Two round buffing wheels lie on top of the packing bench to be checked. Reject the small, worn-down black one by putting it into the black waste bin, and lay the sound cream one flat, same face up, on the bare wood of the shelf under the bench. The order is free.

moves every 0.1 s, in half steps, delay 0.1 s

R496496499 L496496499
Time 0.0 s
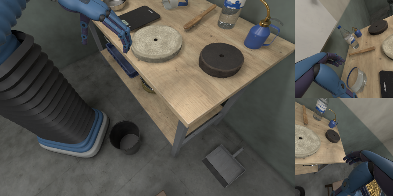C557 R463573348500600500598500480116t515473639i523611642m506611642r489611637e401550238 L508556492500600500402500520116t515527639i523389642m506389642r489388637e405583542

L489478500
L480448503
L471428502
L470424501e512466498
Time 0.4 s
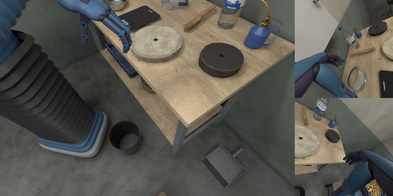C557 R463573348500600500598500480116t515473639i523611642m506611642r489611637e401549238 L505547492500600500402500520116t515527639i523389642m506389642r489388637e407579542

L469426503e500450511
R499498497 L470426505e497444514
L477446504e496462509
L489474500e499482504
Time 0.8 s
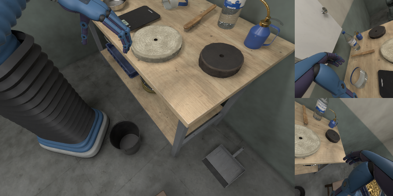C557 R463573348500600500598500480116t515473639i523611642m506611642r489611637e401550238 L500534493500600500402500520116t515527639i523389642m506389642r489388637e407571544

L496492499e500498500
hold
R496496499
hold
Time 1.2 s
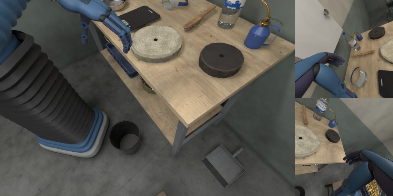C557 R463573348500600500598500480116t515473639i523611642m506611642r489611637e401549238 L499533493500600500402500520116t515527639i523389642m506389642r489388637e406568545

hold
L494492498
L493490497
L495492496
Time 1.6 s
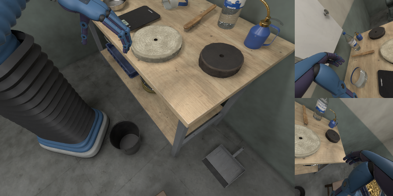C557 R463573348500600500598500480116t515473639i523611642m506611642r489611637e401549238 L499533493500600500402500520116t515527639i523389642m506389642r489388637e406568545

hold
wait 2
R498494499 L496494499
Re507506505 L496492499e509508495
R496494499 Le514514491
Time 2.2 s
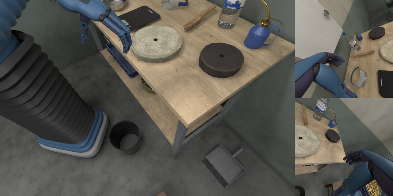C557 R463573348500600500598500480116t515473639i523611642m506611642r489611637e401549238 L499533493500600500402500520116t515527639i523389642m506389642r489388637e406568544

Re509520506 Le520522488
Re510520506 Le520520487
Re512526507 Le523524485
Re510520506 Le523522485
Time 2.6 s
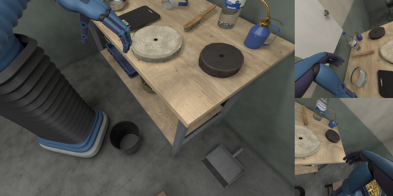C557 R463573348500600500598500480116t515473639i523611642m506611642r489612637e402553239 L499533493500600500402500520116t515527639i523389642m506389642r489388637e410571543

R496498499e510522506 L494496498e520522487
R497496497e509516506 L496494499e514516491
R497498497 Le509512493
hold
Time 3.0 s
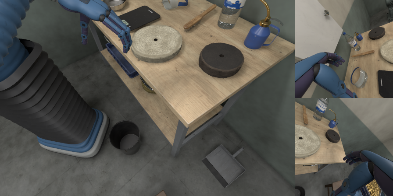C557 R463573348500600500598500480116t515473639i523611642m506611642r489612637e403556239 L499533493500600500402500520116t515527639i523389642m506389642r489388637e414575540

R498494499
hold
hold
hold
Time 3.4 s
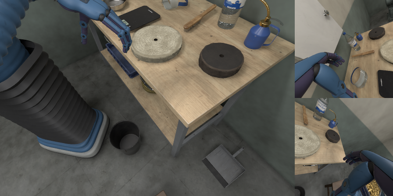C557 R463573348500600500598500480116t515473639i523611642m506611642r489612637e404556239 L499532493500600500402500520116t515527639i523389642m506389642r489388637e414575540

E500496
E500480
E500462
E500457
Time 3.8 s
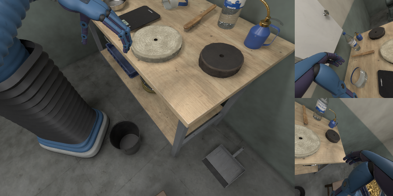C557 R463573348500600500598500480116t515473639i523611642m506611642r489612637e404556239 L499533493500600500402500520116t515527639i523389642m506389642r489388637e414575540

E500469
hold
hold
hold
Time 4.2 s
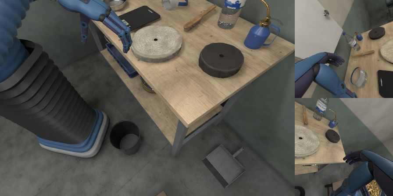C557 R463573348500600500598500480116t515473639i523611642m506611642r489612637e404556239 L499533493500600500402500520116t515527639i523389642m506389642r489388637e414575540

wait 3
Rt501500500i500501500
Rt518513504i501510497m500505500r500501500
Rt556548499i502524490m500522498r499512498
Rt571586479i503536480m499536493r497523494
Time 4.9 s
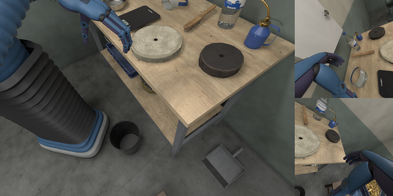C557 R463573348500600500598500480116t526480641i524617641m506614642r489612637e404556239 L499533493500600500402500520116t515527639i523389642m506389642r489388637e414575540

Rt546610454i503534477m498551478r495533488
Rt494602446i502524481m498533483r494537479
Rt472563464i501513488m499518486r495525484
Rt476525487i500504495r497512490
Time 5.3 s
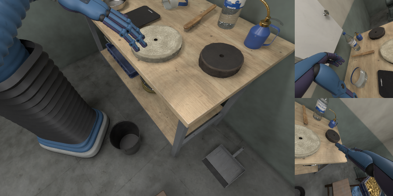C557 R463573348500600500598500480041t582606590i527657615m504666624r483655620e404556239 L499533493500600500402500520116t515527639i523389642m506389642r489388637e414575540

Rt491505499i499489509m500496503r499501498
Rt501498502i497459519m500471516r501485510
Rt505495503i496436512m500439517r504454518
Rt506495503i497438497m500437505r505431510
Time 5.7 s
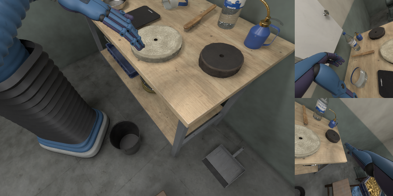C557 R463573348500600500598500480008t566617586i525631629m504649633r482651622e404556239 L499533493500600500402500520116t515527639i523389642m506389642r489388637e414575540

Rt505495504i498465491m501452493r504442498
Rm501476492r502465489
Ri500496498m500488495
Rt500499500i500497498m500494497
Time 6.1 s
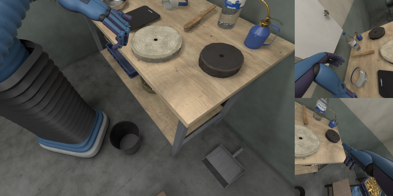C557 R463573348500600500598500480000t572611590i522582622m505587631r487581624e404556239 L499533493500600500402500520116t515527639i523389642m506389642r489388637e414575540

R506500500501500498500
R541512510500496494500m500499499
R575524517499492491500
R591528521500490489500
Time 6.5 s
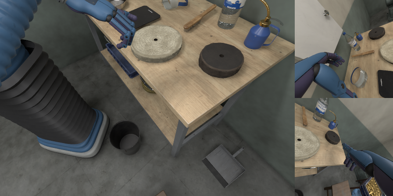C557 R469575350502600500598498482000t572610590i522580620m505583628r487578622e405557240 L499532493500600500402500520116t515527639i523389642m506389642r489388637e414575540

R594528523501488487500
R594528523501490487500
R593528522501490487500
R593528522501490487500
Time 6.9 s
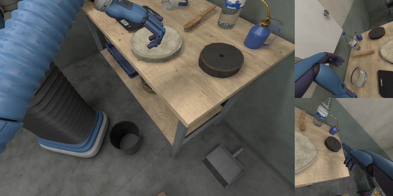C557 R490582355509600500599491490000t572610590i522580620m505583628r488578622e410561247 L499533493500600500402500520116t515527639i523389642m506389642r489388637e414575540

R593526522501490486500e526534538
R593528522501490486500
R593530522501490487500
R593528522501490487500
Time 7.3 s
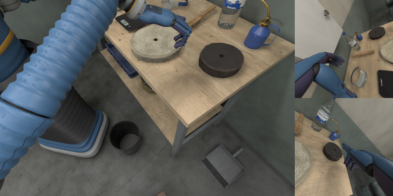C557 R511589360517598501598483497000t572610590i522580620m505583628r487578622e415566254 L499533493500600500402500520116t515527639i523389642m506389642r489388637e414575540

R594528523501490486500
R592528524501490486500
R591528521503490488500
R589524520503490488500
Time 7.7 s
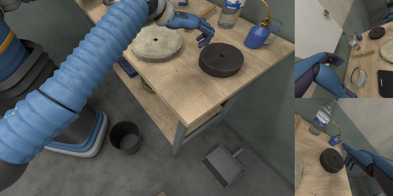C557 R532595366525597503597475505000t572610590i522580620m505583628r488578622e420570264 L499533493500600500402500520116t515527639i523389642m506389642r489388637e414575540

R586524521501490487500e528530565
R584524521500492489500
R581524519502494490500
R579518518502494490500
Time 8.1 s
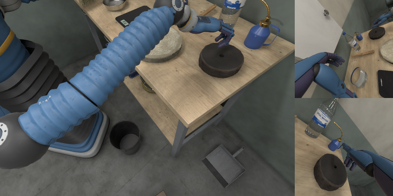C557 R552602370530595505595469511000t572610590i522580620m505583628r488578622e425575276 L499533493500600500402500520116t515527639i523389642m506389642r489388637e414576540

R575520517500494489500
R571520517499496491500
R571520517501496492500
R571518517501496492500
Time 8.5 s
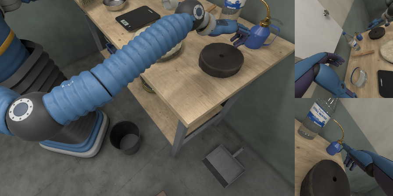C557 R568607374535593506592465514000t572610590i522580620m505583628r487578622e429576290 L499533493500600500402500520116t515527639i523389642m506389642r489388637e414575540

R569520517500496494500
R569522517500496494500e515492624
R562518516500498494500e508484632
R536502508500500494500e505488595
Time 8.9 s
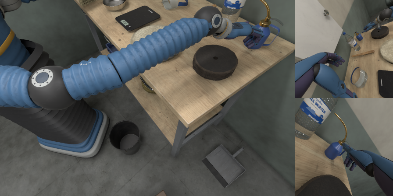C557 R584613378538592508591462517000t572610590i522580620m505583628r487578622e432576310 L499533493500600500402500520116t515527639i523389642m506389642r489388637e414575540

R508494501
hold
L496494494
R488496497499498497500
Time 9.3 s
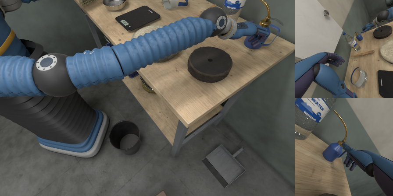C557 R588613379539592508590460517000t572610590i522580620m505583628r487578622e433573318 L499532493500600500402500520116t515527639i523389642m506389642r489388637e415575539

R465496495499490497500 L497498501
R443496486500482500500e494496413
R432496482502478501500e490492406
R435498485502480501500e489504425 L495492496
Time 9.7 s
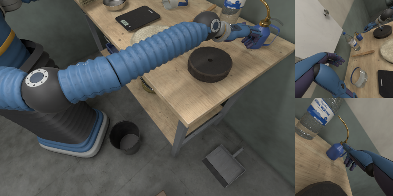C557 R580613378540591510588459525000t572610590i522580620m505583628r488578622e432573305 L499533493500600500402500520116t515527639i523389642m506389642r489388637e414575540

R458524492501488503500
R483546500
R495556502
R494552500 L498498499
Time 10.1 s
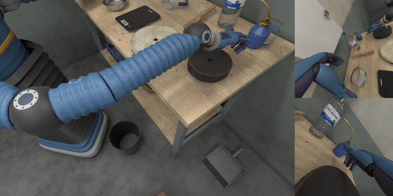C557 R574620377538591514586460532000t572610590i522580620m505583628r488578622e430575293 L499533493500600500402500520116t515527639i523389642m506389642r489388637e414575540

R483532493
R470516488
R455502482 L495492496
R444498478
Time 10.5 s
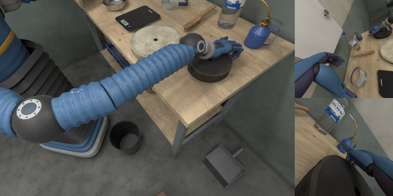C557 R570627375538591514586460531000t572610590i522580620m505583628r487578622e429580290 L499533493500600500402500520116t515527639i523389642m506389642r489388637e414575540

R434496476500496500500
R430496476500494500500r500499499
R428496476502492501500
R428496476502490501500
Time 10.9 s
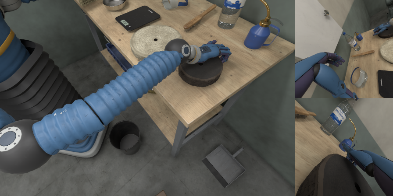C557 R556627370538591515585459534000t572610590i522581621m505583628r487578622e424581274 L499533493500600500402500520116t515527639i523389642m506389642r489388637e414575540

R429496474502490501500
R429498472499490502500r500498500 L496496499
R430498470499490502500i500498499
R433496469502490501500
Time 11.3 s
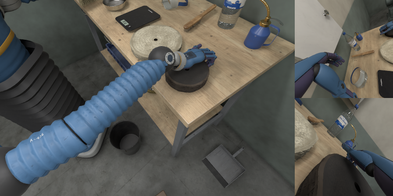C557 R541627365537591517582459540000t572610590i522581621m505583628r487578622e417581259 L499533493500600500402500520116t515527639i523389642m506389642r489388637e414575540

R433496469502490501500
R433496467500490500500
R435496468499490502500
R439496469501490503500r500499499
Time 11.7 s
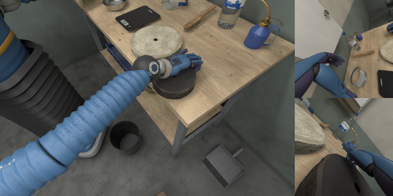C557 R526627358535591520579459547000t572610590i522580620m505583628r487577622e407581243 L499533493500600500402500520116t515527639i523389642m506389642r489388637e414576540

R448496473502490501500
R461490478502492501500i500499500r500500499
R484464491
R501438503501500503500
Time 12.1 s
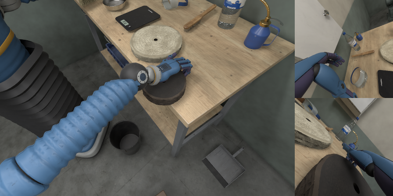C557 R518626354534591523576459550000t572610590i522580620m505583628r487577621e402579237 L499533493500600500402500520116t515527639i523389642m506389642r489388637e414576540

R504430500506504507500r500500501
R499436491514510514500i500501500r500501501
R489444478525516525500
R480448468532520532500
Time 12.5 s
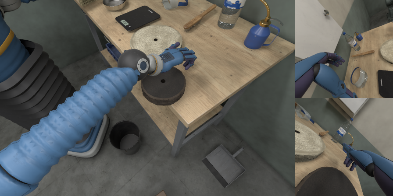C557 R518613353528592528582462544000t572610590i522579620m505583628r487577622e402572237 L499533493500600500402500520116t515527639i523389642m506389642r489388637e414576540

R474452462535524536500e477516476
R472456461536526538500
R473458459538526539500 L499496497
R472458461538526539500
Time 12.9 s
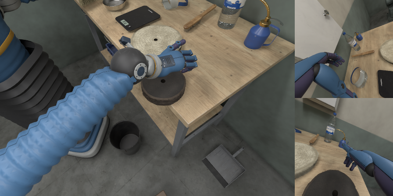C557 R512603347510587549596478519000t572610590i522580620m505583628r487578622e397572231 L499533493500600500402500520116t515527639i523389642m506389642r489388637e414576540

R471466460538526539500 L496496499
R469470460536526538500
R467478459535528537500
R465486458535530537500
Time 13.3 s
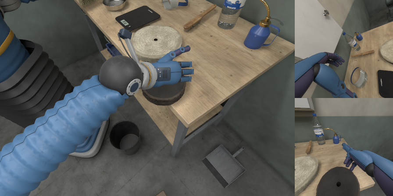C557 R506595339499571570600505496000t572610590i522580620m505583628r487578622e390574224 L499533493500600500402500520116t515527639i523389642m506389642r489388637e414576540

R462500459535530537500e462510470
R463506457534532539500
R461512457532532539500
R459520456530534538500
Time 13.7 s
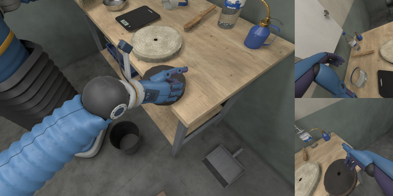C557 R499595331501551586591536478000t572610590i522580620m505583628r487578622e380575216 L499533493500600500402500520116t515527639i523389642m506389642r489388637e414576540

R457524457530534538500
R457526457530534538500
R459528458528534537500
R461528463528536537500
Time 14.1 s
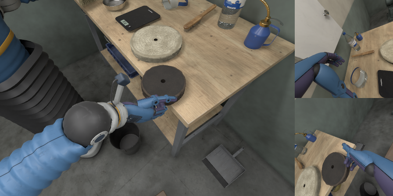C557 R490600323513532594569565469000t572610590i522580620m505583628r487578622e368578209 L499533493500600500402500520116t515527639i523389642m506389642r489388637e414576540

R466530471528536537500e462504481
R473532481526536536500
R480536490526538538500
R488540497524540537500
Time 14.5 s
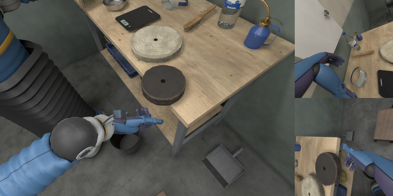C557 R485606317532518593538587469000t572610590i522580620m505583628r487578622e359579204 L499533493500600500402500520116t515527639i523389642m506389642r489388637e414576540

R497540507522540537500
R503540514522540537500
R503542519521542539500
R502538516519538533500
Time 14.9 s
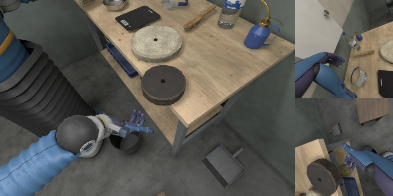C557 R487617319557516580499598481000t572610590i522580620m505583628r487578622e361582205 L499533493500600500402500520116t515527639i523389642m506389642r489388637e414576540

R501520509512522520500
Re507498503
hold
R498496499500500500500
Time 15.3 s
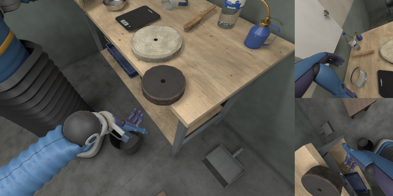C557 R487620320564517575489598487000t572610590i522580620m505583628r487578622e362583206 L499533493500600500402500520116t515527639i523389642m506389642r489388637e414576540

R498498499
L499496497
hold
hold
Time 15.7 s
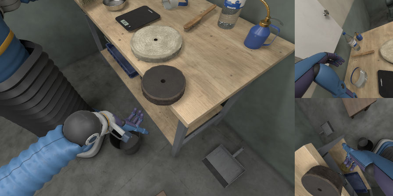C557 R488620320564518575489598487000t572610590i522580620m505583628r487578622e363582206 L499533493500600500402500520116t515527639i523389642m506389642r489388637e414576540

R496494499
R495492496 L496496499
hold
hold
hold
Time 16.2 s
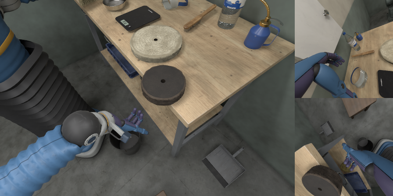C557 R487620320564518575489598487000t572610590i522580620m505583628r487578622e362582206 L499533493500600500402500520116t515527639i523389642m506389642r489388637e414576540

Rt502498501i500501502
Rt515476515i500506509m500503503r500501501
Rt511436538i500517517m500507505r500508506
Rt478399550i500523518m501519511r501516511
Rt434390534i500519512m501520510r502527513
Rt439429514r502525509
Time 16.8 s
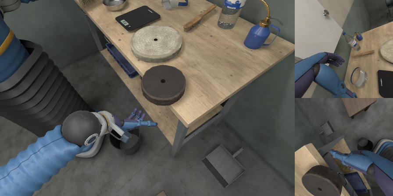C557 R487620320564518575489598487054t572530637i522602640m505597638r488590631e362582206 L499533493500600500402500520116t515527639i523389642m506389642r489388637e414576540

Rt459462496i501506501m500509503
Rt485487495m500505501
hold
Ri500501500
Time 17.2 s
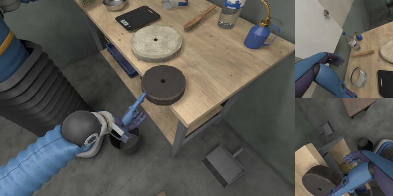C557 R487620320564518575489598487116t518475639i523610642m506610642r489611638e362582206 L499533493500600500402500520116t515527639i523389642m506389642r489388637e414576540

hold
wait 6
R499498502t500502501m500499500
R505498509t500520503i500496500m500496500r500497500
R512498518t500521503i500493500m500492500r500493500
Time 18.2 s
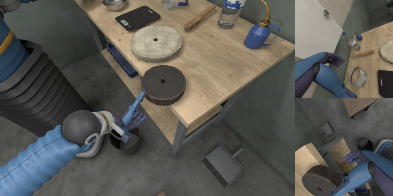C557 R488620320564518575489598487116t515474639i523611642m506610642r489611638e362582206 L499533493500600500402500520116t515527639i523389642m506389642r489388637e414576540

R516498524i500490500m500490500r500490500
R516498524t500507501i500490500m500489500r500489500
R517498522t500505501i500489500m500490500r500490500
R517498522t499504501i500489500m500489500r500490500
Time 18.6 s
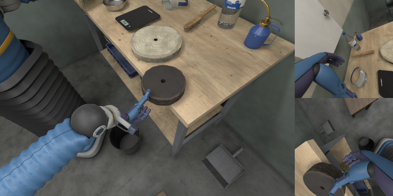C557 R491620325564518575489598487089t515494642i523599642m506598642r489599638e367583209 L499533493500600500402500520116t515527639i523389642m506389642r489388637e414576540

R516498524t500499497i500489500m500489500r500489500
R516498524t499494496i500495500m500495500r500495500
R518498524t500495498i500495500m500495500r500495500
R521498523i500495500m500495500r500495500e532498521
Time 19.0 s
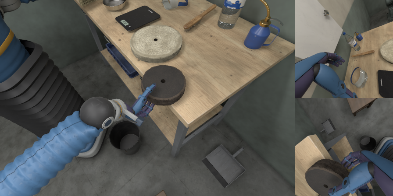C557 R496621331564518575489598487081t514491645i523587642m506587642r490588638e373584213 L499533493500600500402500520116t515527639i523389642m506389642r489388637e414576540

R513496516t501504499
R502496505t500504501i500495500m500495500r500495500
Rt500505501i500495500m500495500r500495500
Ri500495500m500495500r500495500
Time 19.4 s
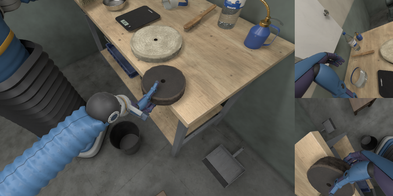C557 R498621334564518575489598487071t515495642i523581642m506581642r490582638e377583215 L499533493500600500402500520116t515527639i523389642m506389642r489388637e414576540

Rt500503500i500495500m501495500r500495500
Rt500499500i500495500m501495500r500495500
Ri500495500m500495500r500495500
Ri500495500m500495500r500495500
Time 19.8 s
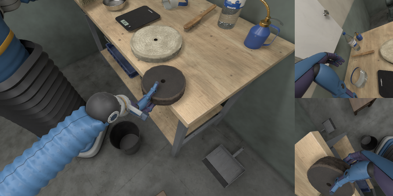C557 R498621334564518575489598486062t515497642i523575642m506574642r490576638e377583215 L499533493500600500402500520116t515527639i523389642m506389642r489388637e414576540

Ri500495500m500495500r500494500
Ri500495500m500495500r500494500
Ri500495500m500495500r500494500
R496494499i500495500m499500500r500499500
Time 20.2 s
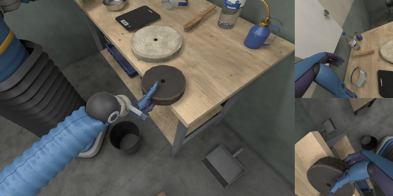C557 R498621334564518575489598487058t515496642i523569642m506568642r490569638e377583215 L499533493500600500402500520116t515527639i523389642m506389642r489388637e414576540

R496484499t500505501i500497499m500499499r500498499
R495472496t500519504i499491497m500495498r500496499
R492462493t501533504i498483494m500490497r500495498
R489456489t501535503i497479493m500488496r500494498
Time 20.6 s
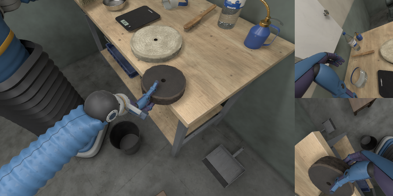C557 R498618333564518575488598486051t515502644i523568642m506568642r490569638e377582215 L499533493500600500402500520116t515527639i523389642m506389642r489388637e414576540

R492466493t500531501i497475491m500485495r500492498
Rt500529500i497474491m500484495r500493498
R498496499t499527500
Rr501494498
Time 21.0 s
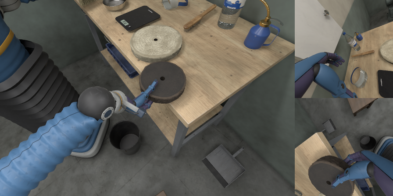C557 R497613332564518575488598486039t516512646i523566642m506565642r489566637e376580214 L499533493500600500402500520116t515527639i523389642m506389642r489388637e414576540

R491494494
R463494474
R430494453500500500500
R415494444498500499500
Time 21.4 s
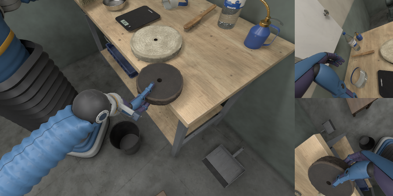C557 R492613329564518575488598486037t515513646i523566642m506565642r490566637e373580212 L499533493500600500402500520116t515527639i523389642m506389642r489388637e414576540

R416496447496500500500e426488460 L495494496
R422508458493498501500e437488469
R428524469491498505500 L500498500
R436544483486498507500
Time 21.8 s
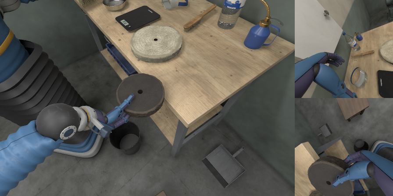C557 R475615319563523574487597481037t515513646i523566642m506565642r490566637e356577203 L499532493500600500402500520116t515527639i523389642m506389642r489388637e414576540

R441558496482496508500
R448576512477496510500
R452592522473496513500t499524499i498477492m499487495r500495499e536516519
R458600531471496514500e552516525
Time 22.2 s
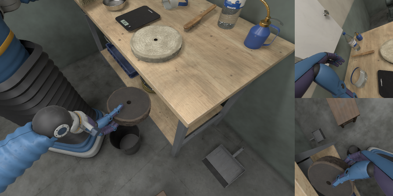C557 R463631319559539571480592466037t515513646i523565642m506565642r490566637e352579201 L499533493500600500402500520116t515527639i523389642m506389642r489388637e414576540

R461602534471496514500e561520531
R460606536471496514500e568532540
R460604536469496513500e571534543
R460606536469498513500t501525500m500487495r500493498e576538552
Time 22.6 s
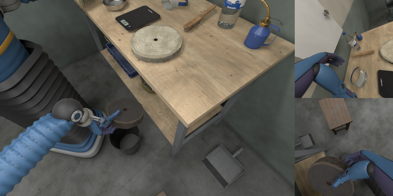C557 R454655326552560561472579446039t514511645i523565643m506565643r490566638e364583207 L499533493500600500402500520116t515527639i523389642m506389642r489388637e414576540

R463604535469498513500e578538557
R464602535471496514500
R466602536471496514500
R471602536469498513500
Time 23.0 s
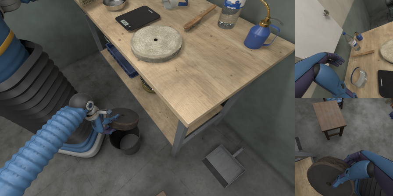C557 R446680333543577547466561429039t514511645i523565643m506565643r489566638e379592218 L499533493500600500402500520116t515527639i523389642m506389642r489388637e414576540

R471600536471498514500e576550586
R473598535471496512500t502525501e571548591
R475598535471496512500
R477596536471496512500
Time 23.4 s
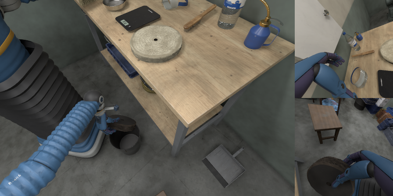C557 R440704339533590528463540416038t514511646i523565643m506565643r489566638e395602236 L499533493500600500402500520116t515527639i523389642m506389642r489388637e414576540

R479596537471498512500
R481594536471498512500
R481594536471496512500
R481594536471496512500
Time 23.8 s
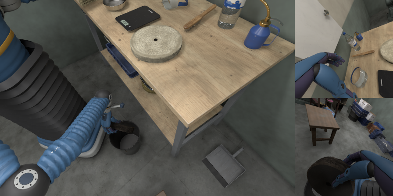C557 R435726346523597509463517409037t515512646i523564643m506564643r489565638e405616257 L499533493500600500402500520116t515527639i523389642m506389642r489388637e414576540

R482588534474498511500
R487552521484498507500
R495514507495500502500
hold
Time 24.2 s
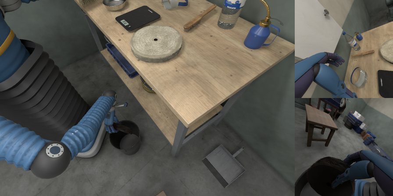C557 R432742351516598494464500407037t515512646i523564643m506564643r490565638e410628276 L499533493500600500402500520116t515527639i523389642m506389642r489388637e414576540

hold
L497496497
Ri497479492m500489496r500495499
L498496499
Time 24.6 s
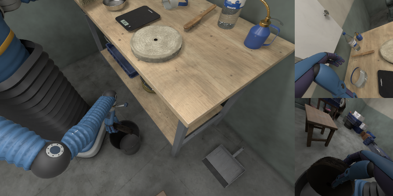C557 R432742351516598494463500407037t515512646i523564643m506564643r489565638e410628277 L499533493500600500402500520116t515527639i523389642m506389642r489388637e414576540

R500496500
hold
hold
hold
R497534501
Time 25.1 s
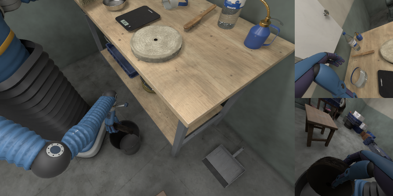C557 R432742351516598494463500407037t515512646i523564643m506564643r489565639e410628277 L499533493500600500402500520116t515527639i523389642m506389642r489388637e414576540

R499576502
R497594501
R499590502
R497590501
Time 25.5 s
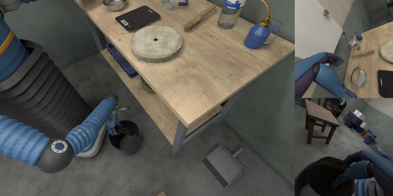C557 R433756352516599494463500407037t515512646i523564643m506564643r489565639e407635282 L499533493500600500402500520116t515527639i523389642m506389642r489388637e414576540

R499590504
R499590504e466564549
R499590504e454574546
R497590501e456568551
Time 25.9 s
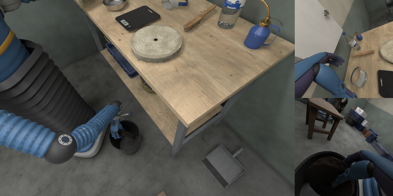C557 R433777352516599494463500407037t515512646i523564643m506564643r489565639e402647292 L499533493500600500402500520116t515527639i523389642m506389642r489388637e414575540

R497590501e465556561
R497584501e470552565
R497578503
R497564501
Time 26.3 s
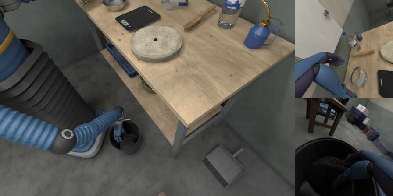C557 R432797353516599494463500407037t515512646i523564643m506564643r489565639e393660303 L499533493500600500402500520116t515527639i523389642m506389642r489388637e414575540

R500548500
R500540500
R498540499t500518500i498485494m500492497r500496499e467532549
R500524500t500506500i499495498m500497499r500499500e475524535
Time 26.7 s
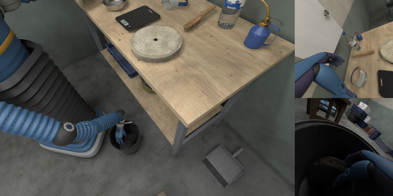C557 R432811353516599494463500407037t515512646i523564643m506564643r489565639e388667314 L499533493500600500402500520116t515527639i523389642m506389642r489388637e415575539

Rt500500501i500501500m500501500r500501500
Rt500500501
Rt500501500m500500499r500500499
R497494501500500500500i500500499m500500499r500500499
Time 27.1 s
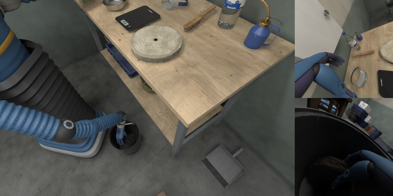C557 R433814353516598494463500407043t515508646i523567644m506567644r489567639e385669317 L499533493500600500402500520116t515527639i523389642m506389642r489388637e415575539

Rt500500499i500501499m500502499r500502499
Rt500495499i500506499m500507499r500507499
Rt501492498i500510499m500511498r501512499
Rt501490497i499512498m500511498r501511499
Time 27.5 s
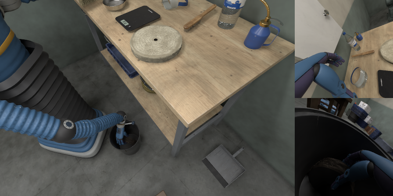C557 R432814353516598494463500407051t514505645i523571643m506570643r489571638e385669318 L499533493500600500402500520116t515527639i523389642m506389642r489388637e415575539

Rt500495498i500506499m500505499r500505500
Rt500499499i500501500
R498494499t500500499i500503501m500503501r500504500
R498460499t500500499i500503501r500504500
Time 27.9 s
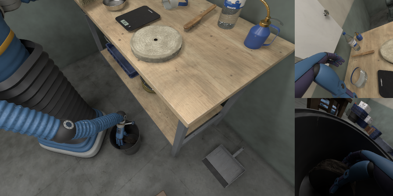C557 R432814353516598494463500407068t515497642i523580642m506580641r489580638e385669317 L499533493500600500402500520116t515527639i523389642m506389642r489388637e415576539

R501416498t500502500i500503500
R503390497
R500386500
R500386500
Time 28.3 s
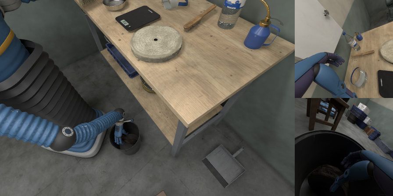C557 R432800353517598494463500407068t515500643i523583642m506583642r490584638e391662304 L499533493500600500402500520116t515527639i523389642m506389642r489388637e415575539

R501386498
R501384496500498500500
R503384497m500501500
R509382495499496502500t500495499i500504500m500504500r500504500
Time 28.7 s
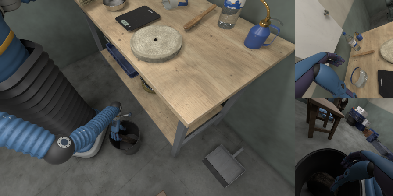C557 R432776353517598494464500407068t515500643i523584642m506583642r490584638e399650289 L499533493500600500402500520116t515527639i523389642m506389642r489388637e415576540

R514380493499492502500t500492499i500507500m500508500r500508500
R518376492502490501500t500489501i500510500m500510500r500510500
R520374488502488501500t500490500i500511500m500511500r500511500e523434453
R523372485500486500500t500490500i500511500m500511500r500511500
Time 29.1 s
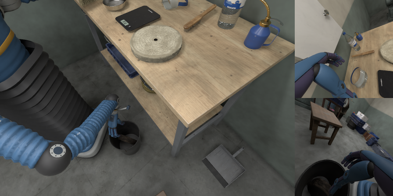C557 R435751352517598495469501405082t515493643i523591642m506591642r489592638e405636278 L499533493500600500402500520116t515527639i523389642m506389642r489388637e415576539

R527372485500484500500t500488497i500511500m500511500r500511500
R527372485502484501500t500488497i500510500m500511500r500510500
R527370487502484501500t500489496i500509500m500510500r500509500
R527370485502484501500i500506500
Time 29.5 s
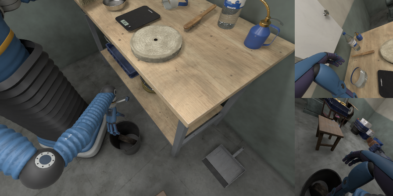C557 R441724349517598498480502402110t515479641i523605642m506605642r489606638e410620268 L499533493500600500402500520116t515527639i523389642m506389642r489388637e414575540

R527372485502484501500
R527374485503484499500
R527372487501484498500
R526372484500484500500
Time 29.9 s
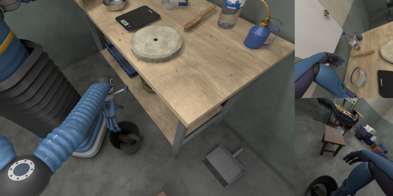C557 R447696347518598502492504400116t515473639i523611642m506611642r489611638e412601259 L499533493500600500402500520116t515527639i523389642m506389642r489388637e414575540

R527372485502484501500
R527372485502484501500
R527372487503482499500
R525372486503484499500
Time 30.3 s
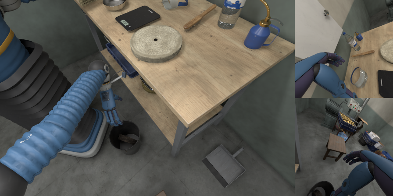C557 R453669344518598505504505400116t515473639i523611642m506611642r489611638e412583252 L499533493500600500402500520116t515527639i523389642m506389642r489388637e414575540

R527374487502484501500
R529378492500484500500
R529380503501482498500
R532386517501480498500e502398516
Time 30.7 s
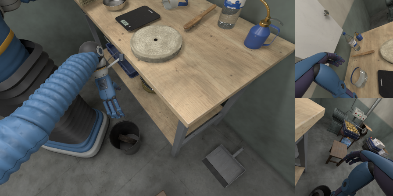C557 R459643342517598509517506402116t515473639i523611642m506611642r489611638e410566247 L499533493500600500402500520116t515527639i523389642m506389642r489388637e414575540

R536394529500480500500e507364537 Le497500503
R538398545499480497500e512378552
R540408557499480497500
R545412570499478497500
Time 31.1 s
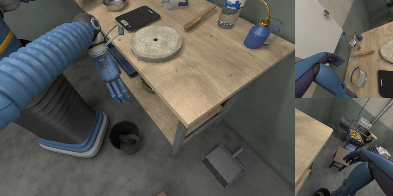C557 R467620348516598511531505405116t515473639i523611642m506611642r489611638e410541252 L499533493500600500402500520116t515527639i523389642m506389642r489388637e414575540

R549422578499476497500
R550434585497478497500
R550442585498480495500
R553458583500482496500
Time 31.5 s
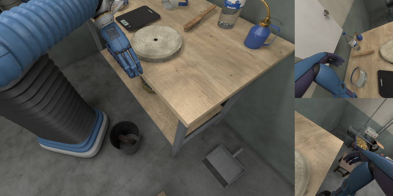C557 R478603365516598512547503412116t515473639i523611642m506611642r489611638e415532266 L499533493500600500402500520116t515527639i523389642m506389642r489388637e414575540

R555468582500484496500
R557482579499488497500
R558494577499490497500
R560506576499492497500
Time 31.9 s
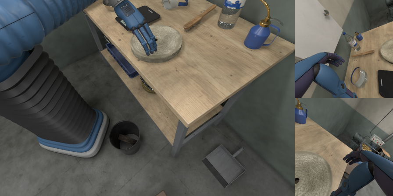C557 R490597384516598512557501418116t515473639i523611642m506611642r489611638e421529283 L499533493500600500402500520116t515527639i523389642m506389642r489388637e414575540

R561512574500492496500
R562516572500494496500
R562518572500494496500e528558586
R562518572500494496500e532594586
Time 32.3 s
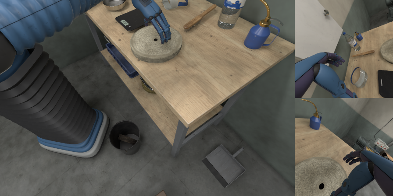C557 R504599400516598512562499421116t515473639i523611642m506611642r489611638e427533301 L499533493500600500402500520116t515527639i523389642m506389642r489388637e414575540

R562520570499494497500e525588594
R562520570499494497500
R561516574500494496500e506548608
R561516574500494496500e502562613
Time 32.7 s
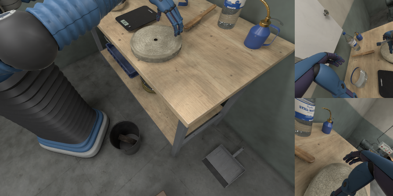C557 R518604416515598511566498425116t515473639i523611642m506611642r489611638e431547320 L499533493500600500402500520116t515527639i523389642m506389642r489388637e414575540

R559520569500494496500e498554620
R540514546e491530587
Re496516543
hold
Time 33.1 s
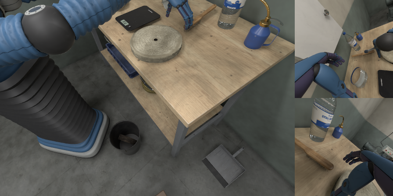C557 R530607431516598511569497427116t515473639i523611642m506611642r489611638e431555340 L499533493500600500402500520116t515527639i523389642m506389642r489388637e414575540

R498500495 L496496494
R499496497
hold
L497496501
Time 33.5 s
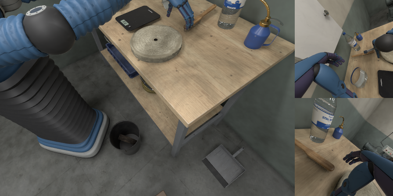C557 R530608431517598511569496427116t515473639i523611642m506611642r489611638e431555340 L499532493500600500402500520116t515527639i523389642m506389642r489388637e414575540

hold
hold
hold
hold
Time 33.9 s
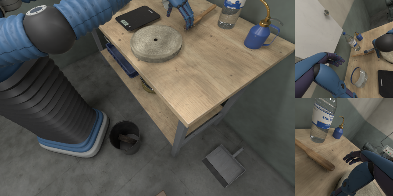C557 R530608431517598511569496427116t515473639i523611642m506611642r489611638e431555340 L499533493500600500402500520116t515527639i523389642m506389642r489388637e414575540

hold
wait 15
R498522499
R498546499
R497556497
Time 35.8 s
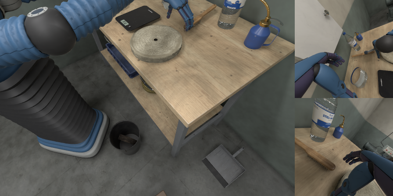C557 R530612431517598511569496427116t515473639i523611642m506611642r489611638e431556340 L499532493500600500402500520116t515527639i523389642m506389642r489388637e414575540

R494546493
R481528488
R470510479
R454500469
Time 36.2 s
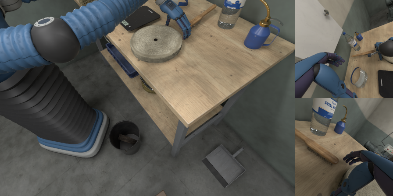C557 R528621430518598511568496427116t515473639i523611642m506611642r489611638e432562338 L499533493500600500402500520116t515527639i523389642m506389642r489388637e414575540

R442496462
R437496458r499500500
R435496457
R440496461t498500500
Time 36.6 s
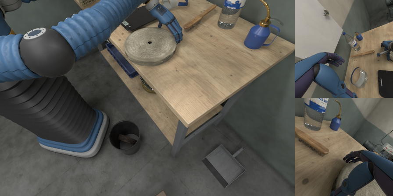C557 R517621422518598512569496427116t517473639i523611642m506611642r490613638e433560324 L499533493500600500402500520116t515527639i523389642m506389642r489388637e414575540

R445496465r499499500
R452496470r499498500
R463492474t497501500e499508476
R481468488r499498500
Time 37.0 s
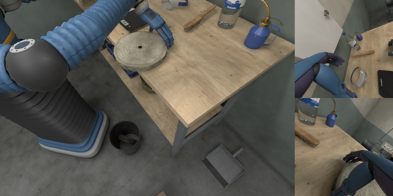C557 R505620414518598512569496427116t516473639i523611642m506611642r490612637e432559310 L499533493500600500402500520116t515527639i523389642m506389642r489388637e414575540

R497442497502500501500t498502501i500498500m500498500r499499500
R491432490511504500500t500504502i500495500m500495500
R475438471522510498500t501507503i500492500m500491500
R453450445536518495500t501510502i500490500m500490500
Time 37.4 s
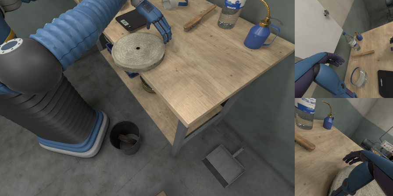C557 R504610413518597517567500426116t514476640i523607642m506608642r489611637e432555307 L499533493500600500402500520116t515527639i523389642m506389642r489388637e414575540

R433458426547522495500t501511501i500489500m500489500 L498494495
R422466415552524495500t500509503i500489500m500489500e468558364
R417472415553524497500t500511500i500489500m500489500e458572363
R417480417554526500500t500508500i500490500m500489500
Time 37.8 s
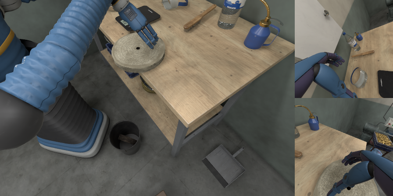C557 R490601399528585545554524420090t515488644i523593642m506594642r489611637e427561281 L499532493500600500402500520116t515527639i523389642m506389642r489388637e414575540

R415492417553528502500t500503497i500495500m500495500 L497500501
R414502414554528504500t500501499i500496500m500496500
R410512412553526508500t500503501i500499500m500499500
R407522409552528510500t500511505i500493499m500496499r501498500
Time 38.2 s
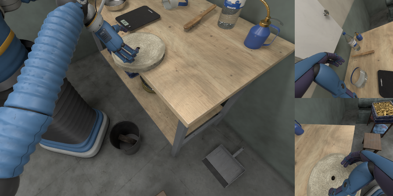C557 R473599382539563568538556426076t515494642i523585642m506585642r489611637e413578253 L499533493500600500402500520116t515527639i523389642m506389642r489388637e414575540

R408530412551528512500t500495500i500499500m500499500
R419538422551528514500t500496497r500495500
R432544438550528516500t500495495r500493500
R456554463550528520500t500501497m500501500r500490500
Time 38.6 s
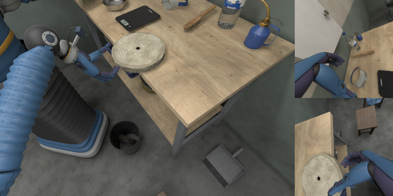C557 R456605365550539577517583447078t515491644i523584642m506584642r490607637e391597230 L499532493500600500402500520116t515527639i523389642m506389642r489388637e414575540

R479562487549528522500t500504499r500490500 L498496499
R500570506547526523500t500504501r500489500
R509568514542524523500t500504501r500489500
R506542511528516516500t500509502i500494499m500497499r500489500 L496496499
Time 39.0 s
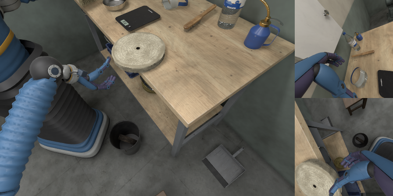C557 R453618363561521576494597478074t515496642i523584642m506585642r490594637e375616224 L499533493500600500402500520116t515527639i523389642m506389642r489388637e414575540

Rt500520504i499488499m500493499r500493500
Rt500499500i500501500m499500500r500499500
Rt500494498m500503500r500499500
L497496497
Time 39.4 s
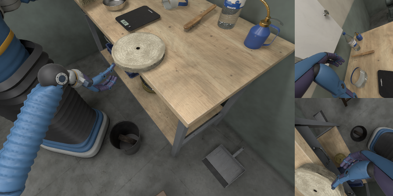C557 R454622364564517575489598487060t515505645i523579642m506582642r490586637e372623225 L499533493500600500402500520116t515527639i523389642m506389642r489388637e414575540

R501498503t500500499i500498500m500498500
R517496522t500504501i500497500m500499500r500496500e530500523
R535496542t500514503i500491499m500495500r500495500
R545496555t500502500i500499500m500498500r500498500
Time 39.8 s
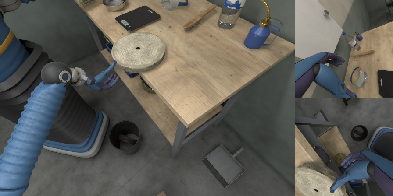C557 R457622368564517575489598487064t515502643i523580642m506582642r490583637e374623227 L499532493500600500402500520116t515527639i523389642m506389642r489388637e414575540

R545498555t500504500i500498500r500496500 L498496499
R537496547t500513501i499492499m500495499r500494500
R527496535t501500500i500497500m500497500r500497500
R514498519t500498500i500496501m500496501r500496500
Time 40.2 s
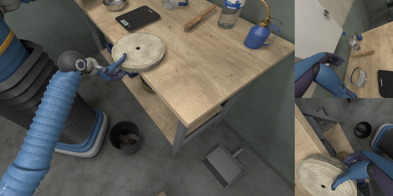C557 R466621379564517575489598487051t515510644i522573641m506578641r490577637e385625238 L499533493500600500402500520116t515527639i523389642m506389642r489388637e414575540

Ri501497501m500496501r500495500 L497496497
Rm500495500
Ri500494500m500495500r500495500
Rt500499500i500495500m500495500r500495500
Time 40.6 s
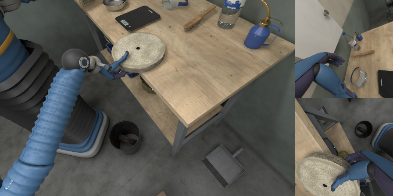C557 R467622380564518575489598487051t515505644i523569642m506573642r490572637e388625241 L499533493500600500402500520116t515527639i523389642m506389642r489388637e414575540

Ri500495500m500495500r500495500
Ri500494500m500495500r500495500
Ri500494500m500495500r500495500
Rt500499499i500500499m500495500r500495500
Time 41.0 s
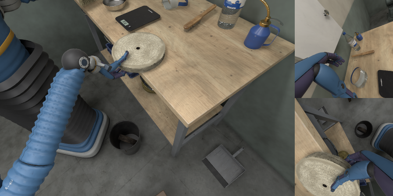C557 R467622380564518575489598486046t515504644i523564643m506566642r490566637e388625241 L499533493500600500402500520116t515527639i523389642m506389642r489388637e414575540

R498494499m500495500r500495500
R496484499m500498500r499500500
R495474496t501513502i499489497m500497498r500497499 L496496499
R493462491t501527503i498482495m500493496r500495498
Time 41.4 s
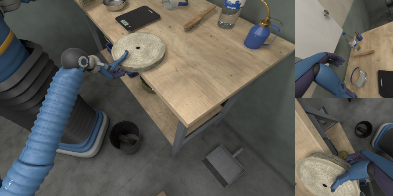C557 R467620380564518575489598486046t515504643i523565642m506564643r489565638e388625241 L499533493500600500402500520116t515527639i523389642m506389642r489388637e414575540

R489456489t501537502i497477492m500489495r501493498
R492466493i497476492m500488495r500493497
Rt500530499i496474491m499486495r500493497
R496494499
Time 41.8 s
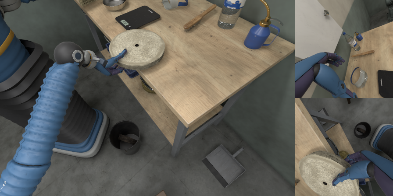C557 R466614379564519575488598486030t516517647i524563642m506563642r490563637e389621240 L499533493500600500402500520116t515527639i523389642m506389642r489388637e414575540

hold
R498494499503500497500
hold
R488494476e480496479
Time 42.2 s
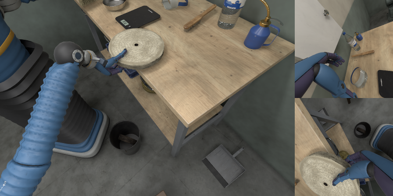C557 R466614379564518575488598486030t516517647i522562643m505562642r489562637e390621240 L499533493500600500402500520116t515527639i523389642m506389642r489388637e414575540

R472494435503498497500t499526498r501495499
R462494405503496497500
R460496396503496497500 L495494496
R459494398503494497500
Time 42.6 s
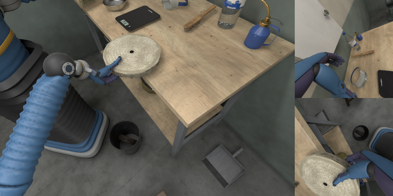C557 R460614365563518576489598486031t514517646i522562643m505562642r490563638e379619229 L499533493500600500402500520116t515527639i523389642m506389642r489388637e414575540

R459496402
R461496403503496499500e403464431
R460494400501494498500 L497496501
R461500403
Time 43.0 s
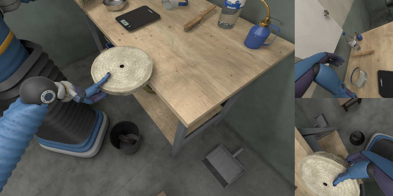C557 R452614343560518578489598486031t514517646i522562643m505562642r490563638e358613212 L499533493500600500402500520116t515527639i523389642m506389642r489388637e414575540

R465510411503496497500
R469526425
R476544441503496499500t499526499r500494498
R482566458
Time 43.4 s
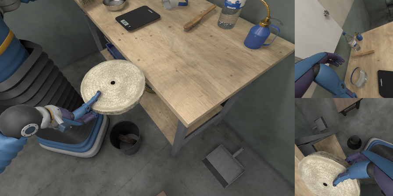C557 R445619326558518580490598486030t514517646i522562643m505562642r490563638e336605201 L499532493500600500402500520116t515527639i523389642m506389642r489388637e414575540

R490588472
R493604484e473524504
R494614493e484530509
R496616499i498477491m501488496
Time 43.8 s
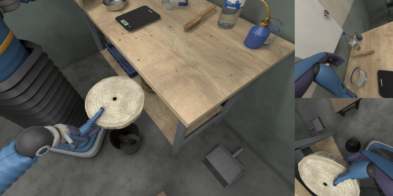C557 R443640321557518580490598486029t514518646i522562643m505562642r489563638e326607199 L499533493500600500402500520116t515527639i523389642m506389642r489388637e414575540

R500618500
R508616501
R514616501
R520614504
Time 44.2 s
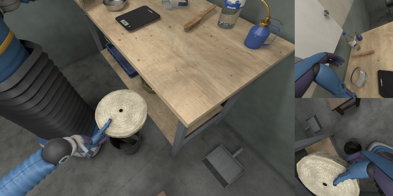C557 R445666321557518580490598486029t514518646i524562643m506562643r490563638e325617203 L499532493500600500402500520116t515527639i523389642m506389642r489388637e414575540

R526614506e523556533
R531612508e531556536
R538610508e533558541
R541610510
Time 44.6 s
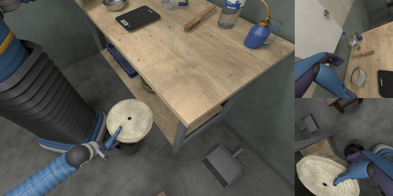C557 R451692322557517580490598486029t514518646i524562643m506562643r490563638e329629209 L499533493500600500402500520116t515527639i523389642m506389642r489388637e414575540

R542606513
R547602517t501525499
R552600521499502497500
R556596527
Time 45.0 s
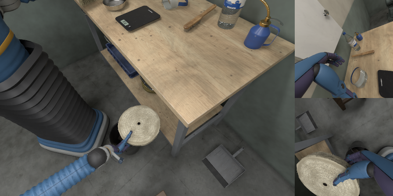C557 R461716326557517580490598486029t514518647i524562643m506562643r490563638e337642219 L499533493500600500402500520116t515527639i523389642m506389642r489388637e414575540

R558594532e561554569
R565588537499502497500
R568586540
R571582543500500496500
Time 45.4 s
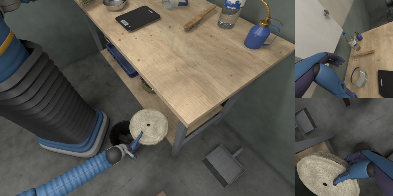C557 R476740334557519580491598484028t514519647i524562643m506562643r490563638e352656239 L499533493500600500402500520116t515527639i523389642m506389642r489388637e414575540

R570580545497502497500
R566576546497502497500
R559568545
R552560542t502524498i496478492
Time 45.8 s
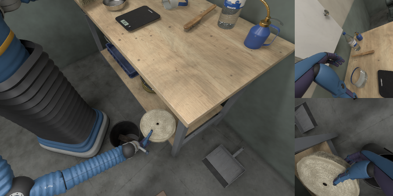C557 R490758344557519580492598482028t514519647i524562643m506562643r490563638e365664259 L499533493500600500402500520116t515527639i523389642m506389642r489388637e414575540

R546552542501502498500
R539546542
R538540541
R527528530
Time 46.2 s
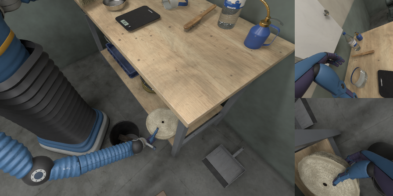C557 R498769351557520580493598481030t515517646i523563643m506562643r490563638e371668274 L499533493500600500402500520116t515527639i523389642m506389642r489388637e414575540

R511510515
Rt500525499r500494499
R500490500 L495494496
hold
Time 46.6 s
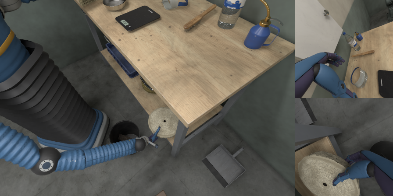C557 R501773354557520579492598481030t515518646i523563643m506562643r489563638e375670284 L499533493500600500402500520116t515527639i523389642m506389642r489388637e414575540

Rr500493498
hold
R497490501
hold
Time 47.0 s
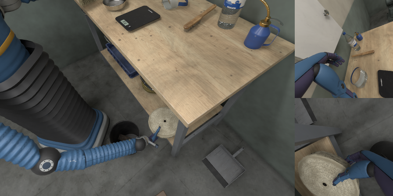C557 R501773355558520579492598481029t515518646i523563643m506562643r489562639e375670284 L499533493500600500402500520116t515527639i523389642m506389642r489388637e414575540

R498490499
hold
hold
R499514502 L496496499
R501534503
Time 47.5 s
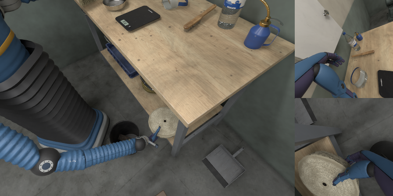C557 R501772354558520579492598481029t515518646i523563643m506562643r489562639e375670283 L499533493500600500402500520116t515527639i523389642m506389642r489388637e414575540

R499542504
R501536503
R499526504
R497518503500500500500t499518499i499483494m499492496r501495498
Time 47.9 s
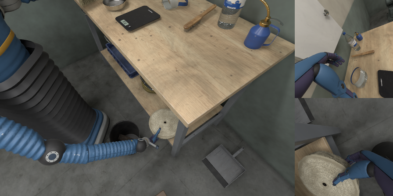C557 R502781355557520580492598481029t515518646i523563643m506562643r489562639e378672296 L499533493500600500402500520116t515527639i523389642m506389642r489388637e414575540

R496508500t500506500i500494498m500497499r500498500
Rt500500501i499500500m501500500r500501500
R498492499501502498500t500500501i499500500m501500500
R498492499i499500500m500500499r500500499
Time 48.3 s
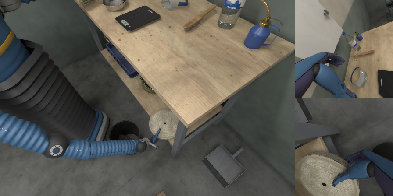C557 R502785355557521579492598480033t515516646i523564644m506564644r489564639e379672301 L499533493500600500402500520116t515527639i523389642m506389642r489388637e414575540

Rt500499499i500500499m500500499r500500499
Rt500497499i500501499m500502499r500502499
Rt500492498i500506499m500507499r500506499
Rt500486497i500513498m499512498r501511498
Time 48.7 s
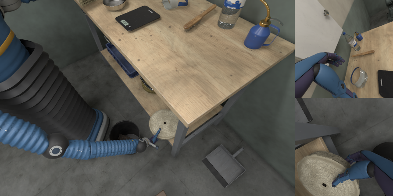C557 R502785355558520579492598481038t515514646i523567644m507567643r489566639e379672301 L499533493500600500402500520116t515527639i523389642m506389642r489388637e414575540

Rt500483496i500516498m499515499r501514499
Rt500486496i500513499m499512499r500514499
Rt500491498i500508500m500508500r500510500
Rt500496499i500503500
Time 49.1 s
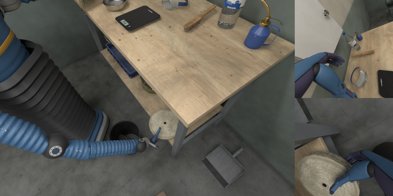C557 R502784355558520579492598481071t515496642i523583642m506582642r490581637e379672300 L499533493500600500402500520116t515527639i523389642m506389642r489388637e414575540

Rt500499500i500501501
Rt500501500
Rt500502500
Rt500503500
hold
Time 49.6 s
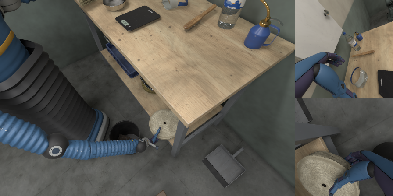C557 R502785355558520579492598481076t515495642i523586643m506586642r490586637e379672300 L499533493500600500402500520116t515527639i523389642m506389642r489388637e414575540

Rt500501500
R498494499499500502500
R497492492492500510500
R493490486484500519500
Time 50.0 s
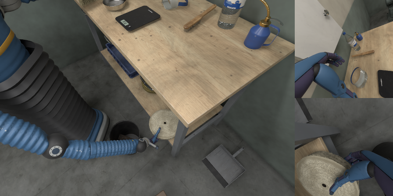C557 R501785355558522579491598480073t515497642i523586643m506586642r490586637e379672300 L499533493500600500402500520116t515527639i523389642m506389642r489388637e414575540

R489488485478502522500
R484490487478504522500
R478488489478508522500
R475486492479512520500
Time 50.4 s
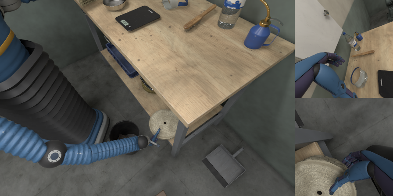C557 R499785352555542572475591466073t515497642i523586643m506586642r490587637e383666290 L499533493500600500402500520116t515527639i523389642m506389642r489388637e414575540

R472486495480514518500
R471484497483514517500
R474474507487512512500
R478466513490508509500
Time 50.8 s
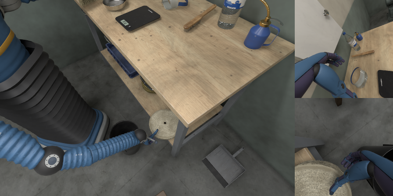C557 R493783350555558559460581457073t515497642i523586643m506586642r490587637e386661282 L499533493500600500402500520116t515527639i523389642m506389642r489388637e414575540

R479458520
R484456524
R505470526503500499500
R527486530503500497500
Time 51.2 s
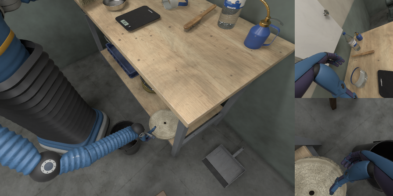C557 R489775354555562556457579456073t515497642i523586643m506586642r490587637e386658277 L499533493500600500402500520116t515527639i523389642m506389642r489388637e414575540

R538494530504500495500
R539496526504500495500
R539496531506500496500i501497500
R539496531506500496500
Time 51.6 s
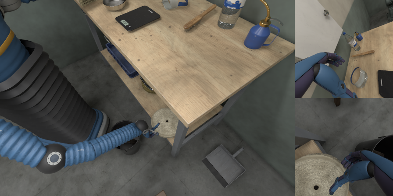C557 R497775360557559557459581458074t515497642i523588642m506586642r490587637e390658284 L499533493500600500402500520116t515527639i523389642m506389642r489388637e414575540

R539496531505500493500i500496499
R539496531505500493500
R538496530504500495500i500496500
R533492526504500495500i500496500
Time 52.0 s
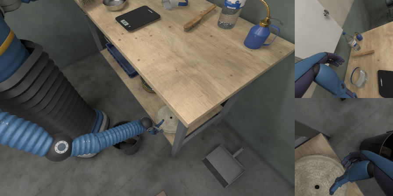C557 R506775367558555560461583461074t515497642i523587642m506586642r490587637e393658295 L499533493500600500402500520116t515527639i523389642m506389642r489388637e414575540

R509480506
R486464481501498498500i500495500
R479446461500496500500i500498500
R485432455499492502500i500502500
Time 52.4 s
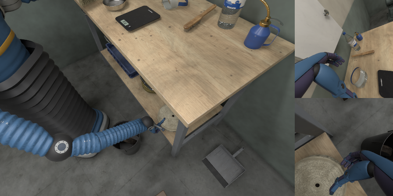C557 R506768365558554561463584461072t515497642i523583642m506586642r490587637e394656289 L499533493500600500402500520116t515527639i523389642m506389642r489388637e414575540

R492422450499490502500
R495418448499488502500
R495414447497488501500
R495414447497488503500
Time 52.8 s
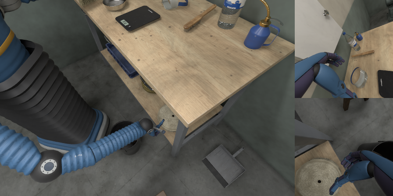C557 R505754356554555564465583457073t515497642i523585642m506586642r490587637e393650276 L499533493500600500402500520116t515527639i523389642m506389642r489388637e414575540

R495416447499488504500
R496422451499490502500
R497448469500494500500
R498480488500496500500
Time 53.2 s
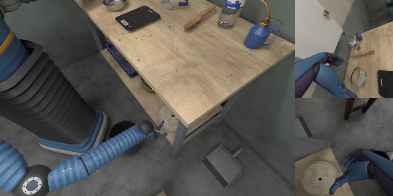C557 R504738345549557566466582453073t515497642i523585642m506586642r490587637e392641260 L499533493500600500402500520116t515527639i523389642m506389642r489388637e414575540

hold
R500496500
hold
hold
hold
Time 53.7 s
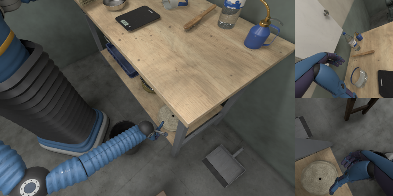C557 R504737345548558567467582453073t515497642i523585642m506586642r490587637e392640259 L499533493500600500402500520116t515527639i523389642m506389642r489388637e414575540

R500498500
hold
hold
hold
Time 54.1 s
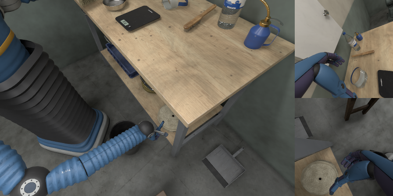C557 R504737345547557567467582453073t515497642i523585642m506586642r490587637e392640259 L499533493500600500402500520116t515527639i523389642m506389642r489388637e414575540

hold
hold
hold
hold
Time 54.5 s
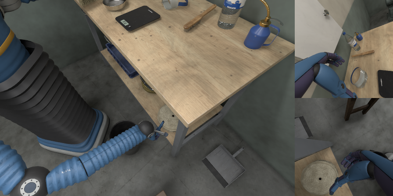C557 R504737345548557567467582453073t515497642i523585642m506586642r490587637e392640259 L499533493500600500402500520116t515527639i523389642m506389642r489388637e414575540

hold
hold
hold
hold
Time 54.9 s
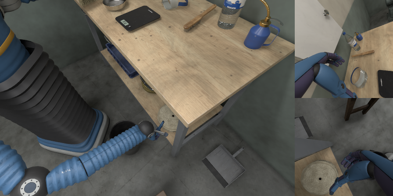C557 R504737345548557567467582453073t515497642i523585642m506586642r490587637e392640259 L499533493500600500402500520116t515527639i523389642m506389642r489388637e414575540

done
